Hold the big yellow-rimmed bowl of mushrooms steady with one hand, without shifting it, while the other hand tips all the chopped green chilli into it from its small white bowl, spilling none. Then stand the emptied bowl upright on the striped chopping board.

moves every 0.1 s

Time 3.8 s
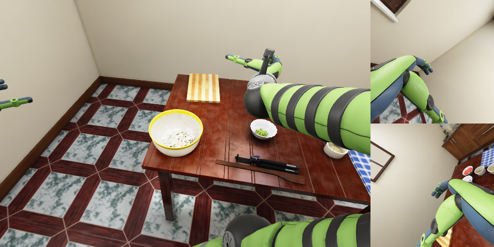C545 R550573396469510594594515530118t515472641i523610644m506610644e567531252 L385580361552509585585499448118t515527641i523390644m506390644e404529224

R500499499t500501500 L500499499m500501500
R508504502500499498500t500506502i500494500m500494500 L508503501501502502500t500495502i500506500m500506500
R520510506499497495500t500511502i500488500m500488500 L521508504501505506500t500489502i500512500m500512500
R534519511498495491500t500511504i500488500m500488500 L536516507502509511500t500489501i500512500m500512500
R546526514496493488500t500512501i500488500m500488500 L547521509503512515500t500492503i500512500m500512500
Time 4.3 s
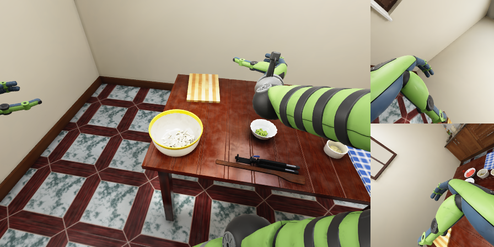C545 R557577399466513593594510533099t515484645i523597644m506598644e569531254 L392584362556512582582506443099t515516643i523402644m506403644e404529226

R553533515495491485500t500509499i500488500m500488500 L553525511503514517500t500489500i500512500m500512500
R555538514495490483500t500505498i500488500m500488500 L556526511504515519500t500486501i500512500m500512500
R555541512495489482500t500505500i500488500m500488500 L555526511504515519500i500512500m500512500
R552542509494489481500t500506501i500488500m500488500 L554526511504515519500t500497500i500512500m500512500
R548543505494488480500i500488500m500488500 L552526511504515519500t500497497i500512500m500512500e509506532
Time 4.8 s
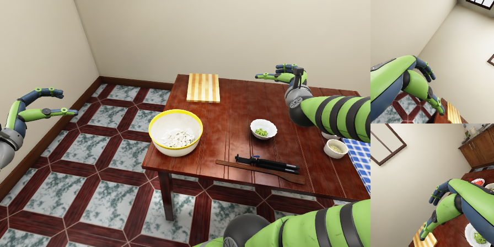C545 R577592404458528586588491546069t515494645i523577644m506578644e581534261 L413595366567524570564528429068t515505645i523423644m506422644e405531237

R544543502494488479500t500507499i500488500m500488500 L550526511503516519500t500496498i500512500m500512500e510506532
R539542499494488479500t500507501i500495500m500495500 L548525510504516519500t500495500i500505500m500505500
R533542496494488479500t500510502i500496500m500495500 L545524510504516519500t500490502i500504500m500504500
R527541493494488479500t500512502 L543524509504515519500t500488502
R523539491494488479500t500511501m500498500 L541523509504515519500t500488501
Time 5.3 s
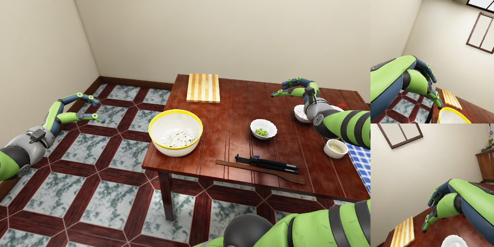C545 R591610402455547576574472562044t515508646i523568644m506567644e594541265 L432606370572540557538546420045t515492646i523432644m506432644e409533249

R518538489493488479500t500502500i500497499m500498499 L539523509503515520500t500498500i500503499m500502499
R515536488494488479500t500511501i499491497m500495498 L537522509504516520500t500489501i499509497m500505498
R511536487494488479500t500503500i500501500m500501500 L535522508504516519500t500497500i500499500m500500501
R507535487494488479500t500508501i500498500m500499500 L533522508504515519500t500492501i500502500m500501500e514508523
R504533486494488479500t500498499i501505501m500503501 L531521507503515519500t500502500i501495502m500497501e515507522
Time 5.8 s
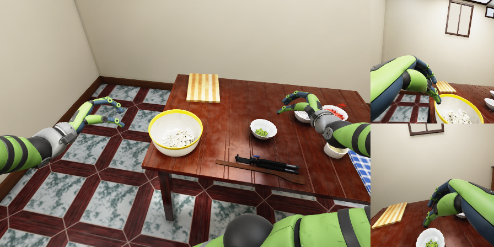C545 R596626397459566564553460575032t515517647i523564643m506566643e602548264 L447616373570556544507556418032t515482647i523436643m506434643e413537259

R502532486494488479500i500503501 L529520507503515519500i500497501e516507520
R500531486494488480500 L527520507504515519500
R497530487494487480500 L525520506504515519500
R496528488494487480500 L523520506504516520500
R494527489494487479500 L521519506504516520500
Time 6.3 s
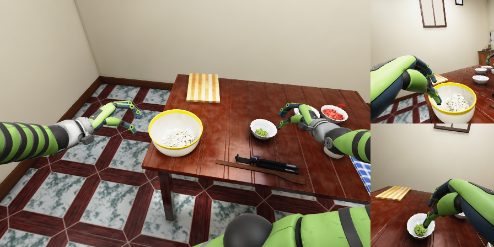C545 R596640392470580551527455585037t515515646i523568644m506567643e604550265 L457625375561572533474558422038t515485647i523433644m506432644e419540266

R493525491494488479500 L519519506504516519500
R493524493494488479500 L516519505503515519500
R493523496494488480500 L514518504503515519500
R493521498494488480500 L513517504503514519500
R494518501495489482500 L510515503504513517500
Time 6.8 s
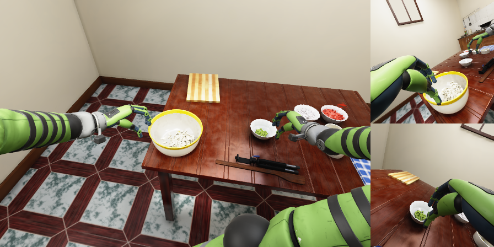C545 R594650390487590541500459591037t515515646i523568644m506567643e600545275 L462633377546585526445550433038t515485647i523433644m506432644e425543272

R495514502495491485500 L507513503503512515500
R496509502497493489500 L504509501502509510500
L502504500501505506500
R499501500 L501501499
hold
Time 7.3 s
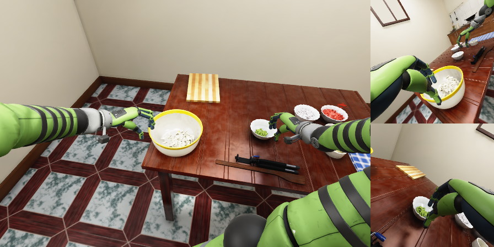C545 R594653390495593537488463592037t515515646i523568644m506567643e596542282 L463637377538589524433545440038t515485647i523433644m506432644e428544275

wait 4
R500498497 L500498498
hold
hold
hold
R499500500t500501500i500499500 L500500499t500501499i500501500m500501500
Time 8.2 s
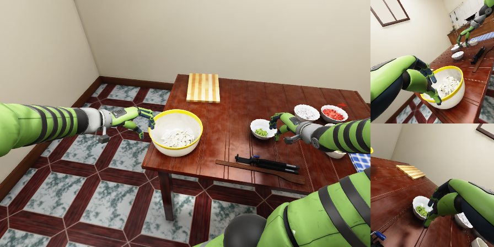C545 R594653390495593537488463592037t515515646i523568644m506567643e596542282 L464637377538589524433544440038t515485647i523433644m506432644e428544275

R500507505t500505500i500495500m500495500 L503508503t500497500i500505500m500505500
R501517510i500495500 L507518508t500496500i500505500
R502527516t499505500i500495500m500495500e519518527 L511530512t500495500i500505500m500505500
R501533518500501500500t499505500i500495500m500495500e526526528 L512538512t500496500i500505500m500505500
R500534518t500505500i500495500m500495500 L512539510t500496500i500505500m500505500
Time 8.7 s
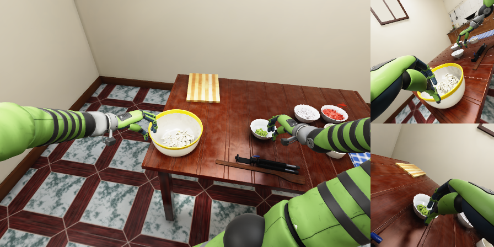C545 R595660394495593537488463592024t515522647i523561644m506561644e601546289 L466644381538589524433544440027t515481647i523439644m506439644e429548280

R498532515t500505500i500495500m500495500 L509536508t500495500i500505500m500505500e506522523
R498526511t500505500i500495500m500495500 L506529505t500495500i500505500m500505500e506518518
R498519507t500505500i500495500m500495500 L505522503t500495500i500505500m500505500
R499511504t500500499i500494500m500495500 L503513501t500496500i500506500m500505500
Rt500498500i500494500m500495500 Lt499500500i500506500m500505500
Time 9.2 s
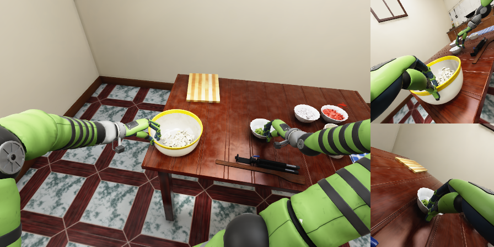C545 R594671399495593537489463592010t515528646i523553644m506553644e607554297 L469656383538589524433544440012t515474647i523448644m506447644e431555287

Rt500502500i500499499m500500499 Li500506500m500505500
Rt500508500i499498498m500500499 Lt500502500i500506500m500505500
Lt501500500i500501500m500501500
R500501499t500506500i499497499 Lt501494500i499503498m500501499
Ri499495498m500497499 Lt500488500i498505497m500502498
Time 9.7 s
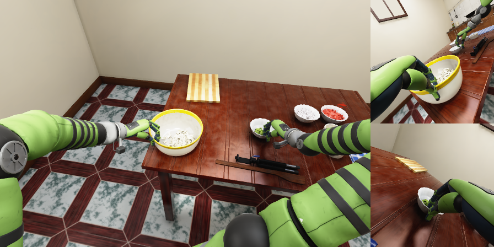C545 R594671400495593537488463592008t515530647i523553644m506554644e608554297 L469656383538589524433545440006t515474647i523454644m506452644e431555287

Lt500486500i498507496m500503498
Li498507496m500503498
Rt501506500i499494498 Lt501489499i499509496m500504498
hold
Rt501508499i499493497m500496498
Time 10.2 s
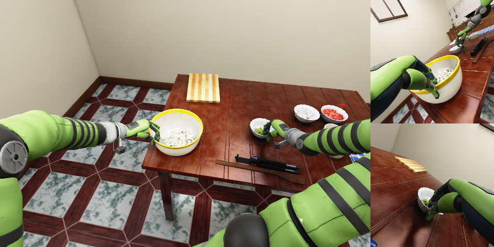C545 R594671400495593537489462592007t515531647i523553644m506553643e608555297 L469657383538589524433545440002t515471647i524454643m506453643e431556287

Li497508496
Rt501509499i499492496
Rt501511500i499491497
R500500498502500500500m499495498
R500500497508500501500t500512499i498490496
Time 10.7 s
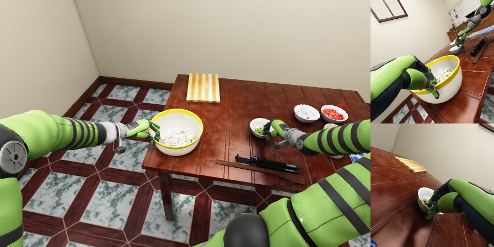C545 R594671400495592538489462592006t515532647i524552644m506553643e608555297 L469656383538589524434545440002t515470647i522454643m506453643e431555287

R501501495514500503500t500512499m500494498
R501501494519500504500t501513498i498489495
R501498494521500504500t501513499i498489495m500494497
R500493494522500504500t501513499i497488495m499493497e530538477
R498481495520500504500e519524479
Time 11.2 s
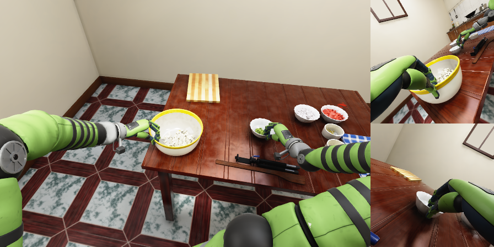C545 R594670399492581558491441580001t515535647i523551643m506552643e618566290 L469656383538589524433545440002t515470647i522454643m506453643e431555287

R493466495515499503500t501517498i497486495m500491497e502500483
R482454496510497502500t502519497m500491496e485476488
R470448495505494501500
R458450494503491501500t503522497i498487494m499491496
R449455493501488500500
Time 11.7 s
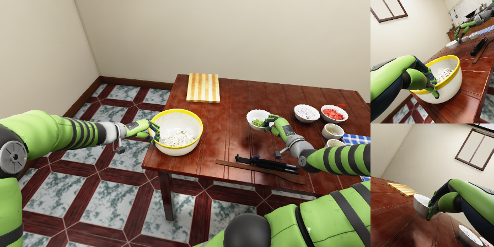C545 R586654398486572568489430571001t514534646i522548644m506551644e613558285 L469656383538589524433545440002t515470647i522454643m506453643e431555287

R443461492501486500500t503524497i498486493m499490495e468465501
R438467492501483500500e472472503 Li499507497
R436472493500482502500e478479504
R435475493498481504500
R436478494494481506500
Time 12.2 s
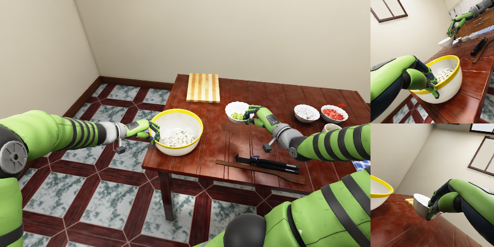C545 R561641396471572563475430567000t514534646i523548644m506551644e601546286 L469657383538589524433545440002t515470647i523454644m506453643e431555287

R439481494491482509500
R441484495488484511500
R444486496485486513500
R444489496484488513500
R443491496482489513500
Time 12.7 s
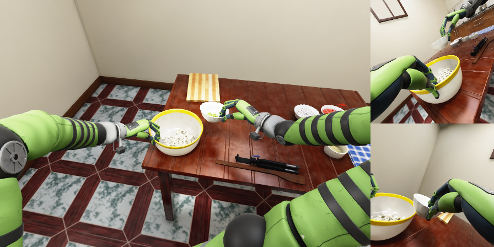C545 R537636394449575542469438572000t514534646i523548644m506551644e600545289 L469656383538589524433545440002t515470647i523454644m506453643e431555287

R441493495481491513500e492498528
R439495494480493513500
R438499494480496513500
R438503493481498512500
R444506494482499511500
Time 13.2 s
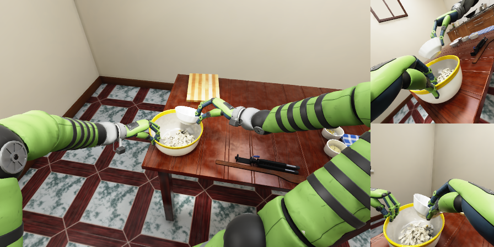C545 R512635391433572517472454584000t514534646i523548644m506551644e596545302 L469657383538589524434545440002t515470647i523454644m506453643e431555287

R454508494485500509500
R467507495489500507500
R481505496t504524497m500489494
hold
hold
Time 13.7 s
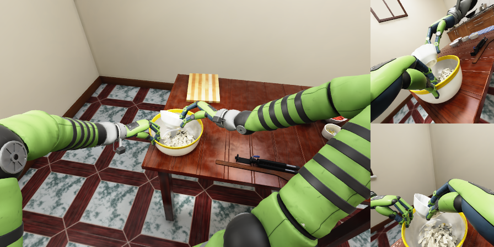C545 R499638389426567506475464590000t515534646i523548644m506551644e594547311 L470657383538589524434545440002t515470647i523454644m506453643e431555287

hold
hold
hold
hold
hold
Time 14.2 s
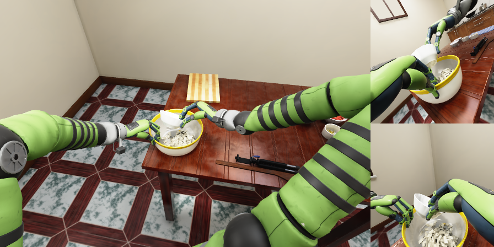C545 R498638389426567506475464590000t515534646i523548644m506551644e594547312 L470657383538589524434545440002t515470647i523454644m506453643e431555287

hold
hold
hold
hold
hold
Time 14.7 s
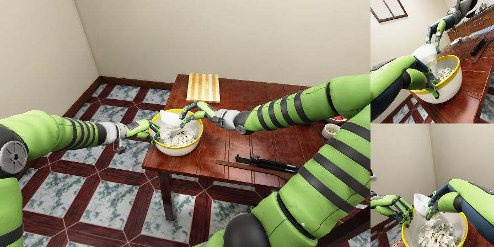C545 R498638389426567506475464590000t515534646i523548644m506551644e594547312 L470657383538589524434545440002t515470647i523454644m506453643e431555287

hold
hold
hold
hold
hold
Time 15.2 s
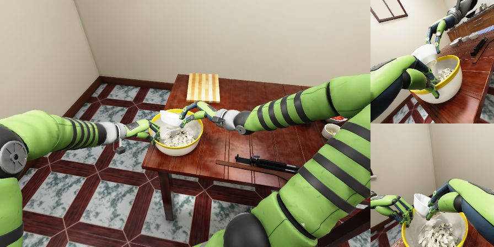C545 R498638389426567506475464590000t515534646i523548644m506551644e594547312 L470657383538589524434545440002t515470647i523454644m506453643e431555287

R500498500495500503500e510509501
R501497500490500506500
R501496501484500510500
R502496502481500511500e546547503
R502496503480500512500e544550505
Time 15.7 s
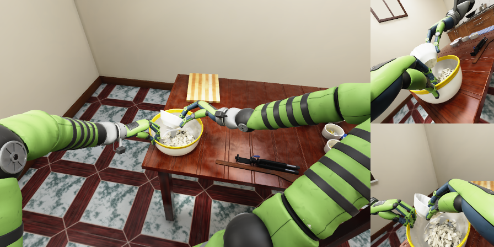C545 R498637388421561497477476594000t515534646i523548644m506550644e604556312 L470657383538589524433545440002t515470647i523454644m506453643e431555287

R503496504480501512500e525532507
R503496504480501513500e502507509
R503497504479501512500e484488511
R502498503478500512500e478483513
R503498502478500512500
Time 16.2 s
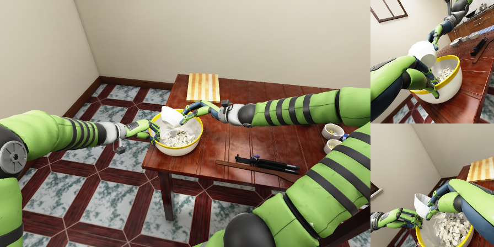C545 R499635390412544482480499598000t515534646i523548644m506550644e606560315 L469657383538589524434545440002t515470647i523454644m506453643e431556287

R503498502478500513500
R503497502478500513500 Lt502489499i498506497
R502497503479500513500
R502497503479500512500
R502497503479500512500
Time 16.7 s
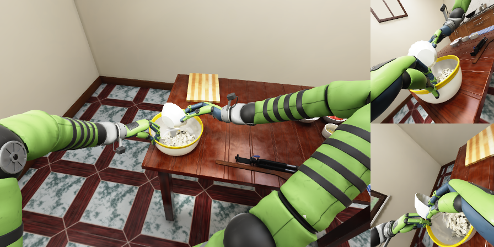C545 R499633391406521472478524594000t515534646i523549644m506550643e601558321 L470657383538589524433545440002t516470646i523453644m506453643e431555287

R502496503479500512500
R502496503479500513500
R502496502479500513500
R503497502478500513500
R502498502479499512500
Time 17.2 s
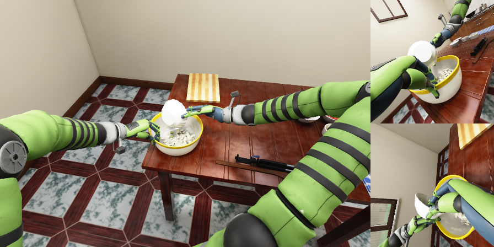C545 R500631392405496470472547584000t515534646i523549644m506550644e601562326 L469657383538589524433545440002t516470646i523453644m506453643e431555287

R502499502481500511500
R501499502483500510500
hold
R500499499494500504500
R500499499 Lt500490500
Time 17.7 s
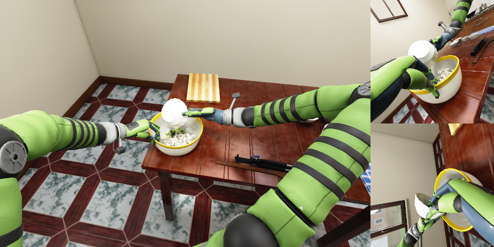C545 R501630393406479472465559573000t515534646i523549644m506550644e602566329 L469657383538589524433545440002t516470646i523453644m506453643e431555287

hold
hold
hold
hold
hold
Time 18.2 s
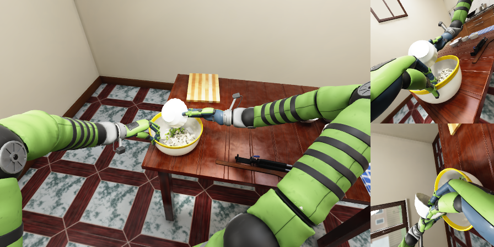C545 R501630393406478473465560572000t515534646i523549644m506550644e602566329 L469657383538589524433545440002t515470647i523453644m506453643e431555287

hold
hold
hold
hold
hold
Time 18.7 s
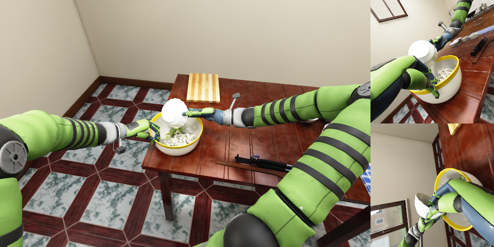C545 R501630393406478473465560572000t515534646i523549644m506550644e602566329 L469657383538589524433545440002t515470647i523453644m506453643e431555287

hold
hold
Li499506498
hold
hold
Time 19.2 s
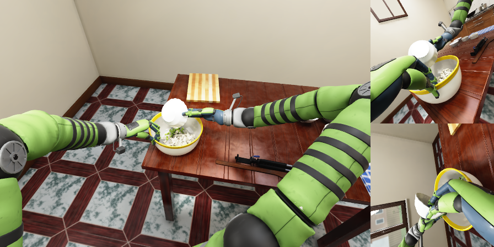C545 R501630393406478473465560572000t515534646i523549644m506550644e602566329 L469657383538589524433545440002t515470647i523453644m506453643e431555287

hold
hold
R500498498505500497500 L500499499500501500500
R499497497511500494500
R498496496517500491500 L499499499500502500500
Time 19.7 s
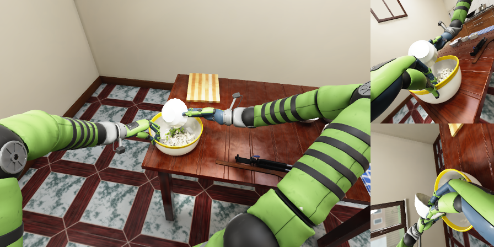C545 R501630393406482472466557575000t515534646i523549644m506550644e602565328 L470657383539589524433545441002t515470647i523453644m506453643e431556287

R497496495520500489500 L499499499500503500500
R497496495521500488500 L499499499500504500500
R497497495522500487500
R498497495522500487500 L500499499500503500500
R498497494522500487500
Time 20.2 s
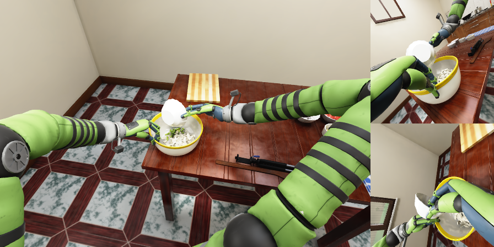C545 R500630391405506470475539589000t515534646i523549644m506550643e600559323 L469657383540589522431545443002t515470647i523453644m506453643e431557288

R497497494522500487500
R497498495523500487500
R498497497523500488500
R500496501522500488500
R502494506522500487500
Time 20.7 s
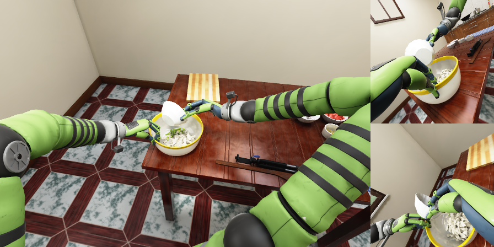C545 R499631391408531476479514597000t515534646i523549644m506550643e599555318 L470657383540589522430545444002t515470647i523453644m506453643e431557288

R504493513522500487500
R507492522523500487500
R510492530523500487500
R513493538522501487500
R515493545522501487500
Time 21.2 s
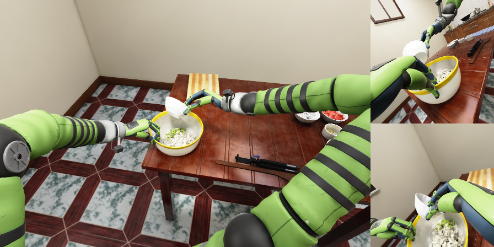C545 R503630401416553489480488597000t515534646i523549644m506550643e600555316 L470657383540589522430545444002t515470647i523453644m506453643e431557288

R517495551522502487500
R519497556522502487500i497487493
R520500558522503487500
R520502559522503487500
R520504559522504487500
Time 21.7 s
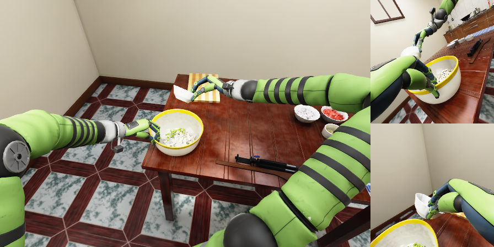C545 R511631424427568509477464590000t515534646i523549644m506550643e604564324 L470657383540589522430545444002t515470647i523453644m506453643e431557288

R520507560522504487500 Lm499503499
R520509560522504486500
R520511560522504486500
R520513559522504486500
R520515559522504486500
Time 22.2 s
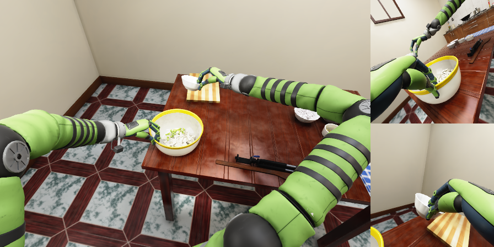C545 R519635449442574533472444578000t515534646i523549644m506550643e611585335 L469657383540589522430545444002t515470647i523453644m505453643e431557288

R520517560521504485500
R520520560521504485500
R520523560518504487500
R521527560514504490500
R520532559509503494500e472532534
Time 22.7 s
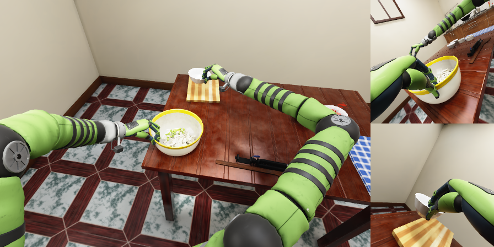C545 R528644475458572555464431563000t515534646i523549644m506550644e608607347 L469657383540589522430545444002t515470647i523453644m505453644e431557288

R519537556505503497500e466525536
R516542547e466524533
R513544537e470528527
R509540524
R505532513
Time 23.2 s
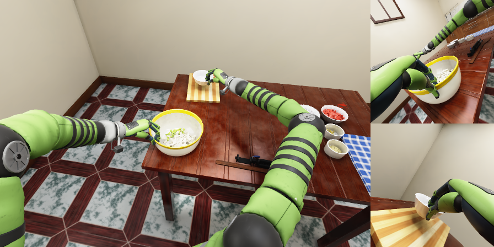C545 R535661494461571558464430561000t515534646i523549644m506550644e596617359 L469657383540589522430545444002t515470647i523453644m505453644e431557288

R502520505
hold
hold
R500499499
hold
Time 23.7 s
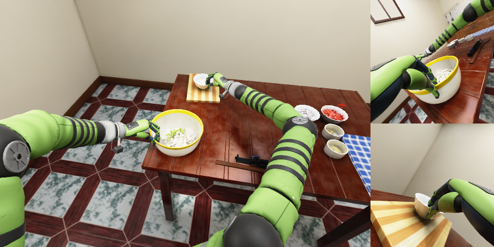C545 R535666495461571558464430561000t515534646i523549644m506550644e594621360 L469657383540589522430545444002t515470647i523453644m505453644e431557288

hold
hold
hold
hold
hold
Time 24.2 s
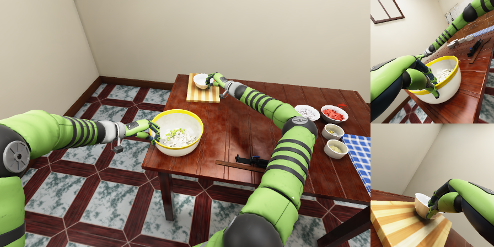C545 R536666495461571558464430561000t515534646i523549644m506550644e594621360 L469657383540589522430545444002t515470647i523453644m505453644e431557288

hold
hold
hold
hold
hold
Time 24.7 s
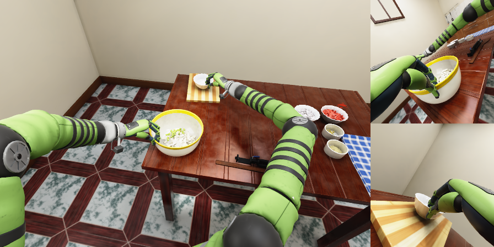C545 R536666495461571558464430561000t515534646i523549644m506550644e594621360 L469657383540589522430545444002t515470647i523453644m505453644e431557288

hold
R500500499i497488494m499490494
R500502499
R500505499
R500505498
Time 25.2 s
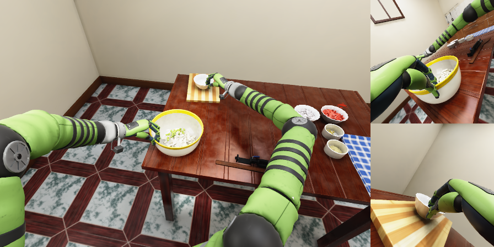C545 R536667495461571558464430561000t515534646i522549644m506550643e594622360 L469657383540589522430545444002t515470647i523453644m505453644e431557288

R500505498
R500505498
R500506499
R500498499 Lt499490499
hold
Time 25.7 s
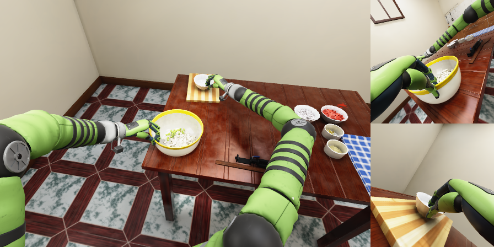C545 R536669495461571559464429561000t515535646i522550644m506551643e594623360 L469657383540589522430545444002t515470647i523453644m505453644e431557288

hold
hold
hold
hold
hold
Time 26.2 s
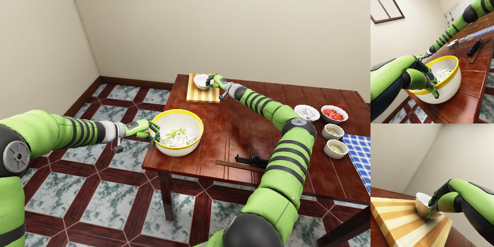C545 R536668495461571559464430561000t515535646i522550644m506551643e594623360 L469657383540589522430545444002t515470647i523453644m505453644e431557288

hold
R499497499t501514498i499491496m500493496 L500498499t500494499i499504498m500502499
R499497499500500499500t500502500i500499500m500499500 L500497499t500499500i500501500m500501500
R499496499t500499500i500501500m500501500 Lt500501500i500499500m500499500
R500496499i499502500m500501500 L500496499i500498500m500498500
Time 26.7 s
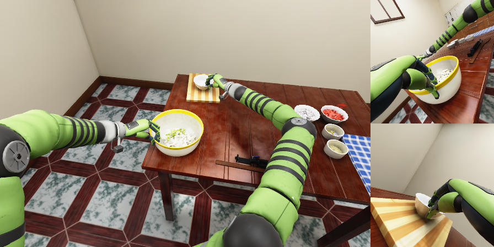C545 R535668495461571558463430561003t515533646i523551644m506552644e594622360 L470657383540589522430545444004t515471646i524452645m505452644e431557288

R501494497t500499500i500502499m500502499 L499495498t500502501i500498500m500497500
R502491496t500498500i500502499m500502499 L499492498i500497500m500497500
R503486493t500491501i500507500m500507500 L498488497t500508500i500490500m500491500
R504481491t500484500i500512500m500512500 L497484496t500513499i500485499m500486500
R505476489497500498500t500481500i500515500m500515500 L496478495t500517499i500482499m500484500
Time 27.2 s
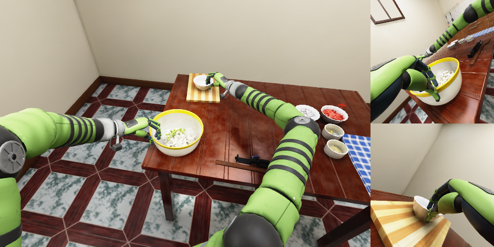C545 R536665494462571558463430561021t515524647i522560644m506560644e596619359 L469653383540589522430545444023t514480647i524442644m505442644e431555286

R506471488494500496500t500482499i501516500m500517500 L495473495500499501500t500518499i500483500m500483500
R505466486491500493500t500483498i501517500m500517500 L494467494500499503500t500518498i500483500m501483500
R506462485488500491500t500486498i500513500m500512500 L494463493500498504500t501513498i500487500m501486500
R508457485486500490500e464411497 L493459491501498505500t501506499
R510454485485501489500i500503500e458416495 L492457490501497505500t500501500
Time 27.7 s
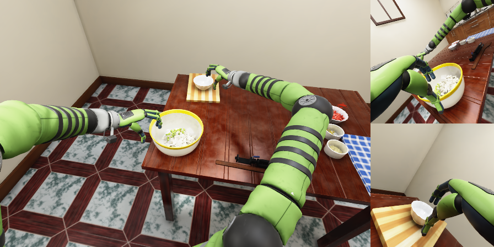C545 R538653489468581549457441569068t515499645i523582644m506583643e591594357 L467641381536590522430542443070t515503645i524418644m506418644e431547279

R510454486486501490500e459431494 L491459491500497505500t500499500
R509458487487501491500e468450493 L492462491500498504500
R508464489489501492500e478467494 L493468492500498504500
R506471490491501493500e486478495 L495473493
R504481493 L496482495500499502500
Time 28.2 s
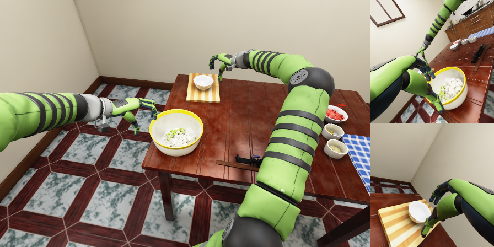C545 R543639484479591535451459577070t515498645i523583644m506583643e580573355 L463627378530592524429538441070t515502645i524417644m506417644e433540270

hold
hold
R500498498499500500500
hold
hold
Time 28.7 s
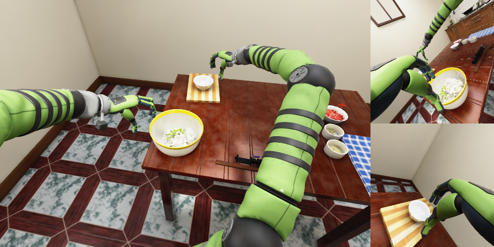C545 R543636483481593532451462579070t515498645i523583644m506583643e579571354 L463625377529593524429538440070t515502645i524417644m506417644e433539268

hold
hold
hold
R499498499
hold
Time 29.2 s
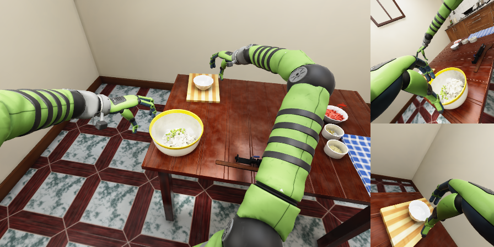C545 R543636483481593532451463579070t515498645i523583644m506583643e579571354 L463625377529593524429538440070t515502645i524417644m506417644e433539268

hold
R500498499
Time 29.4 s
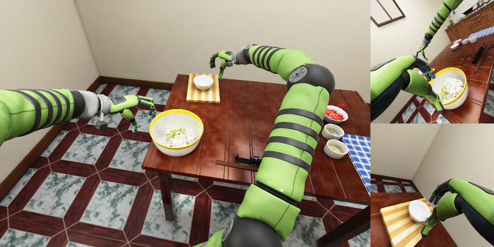C545 R543636483481593532451462579070t515498645i523583644m506583643e579571354 L463625377529593524429538440070t515502645i524417644m506417644e433539268

done
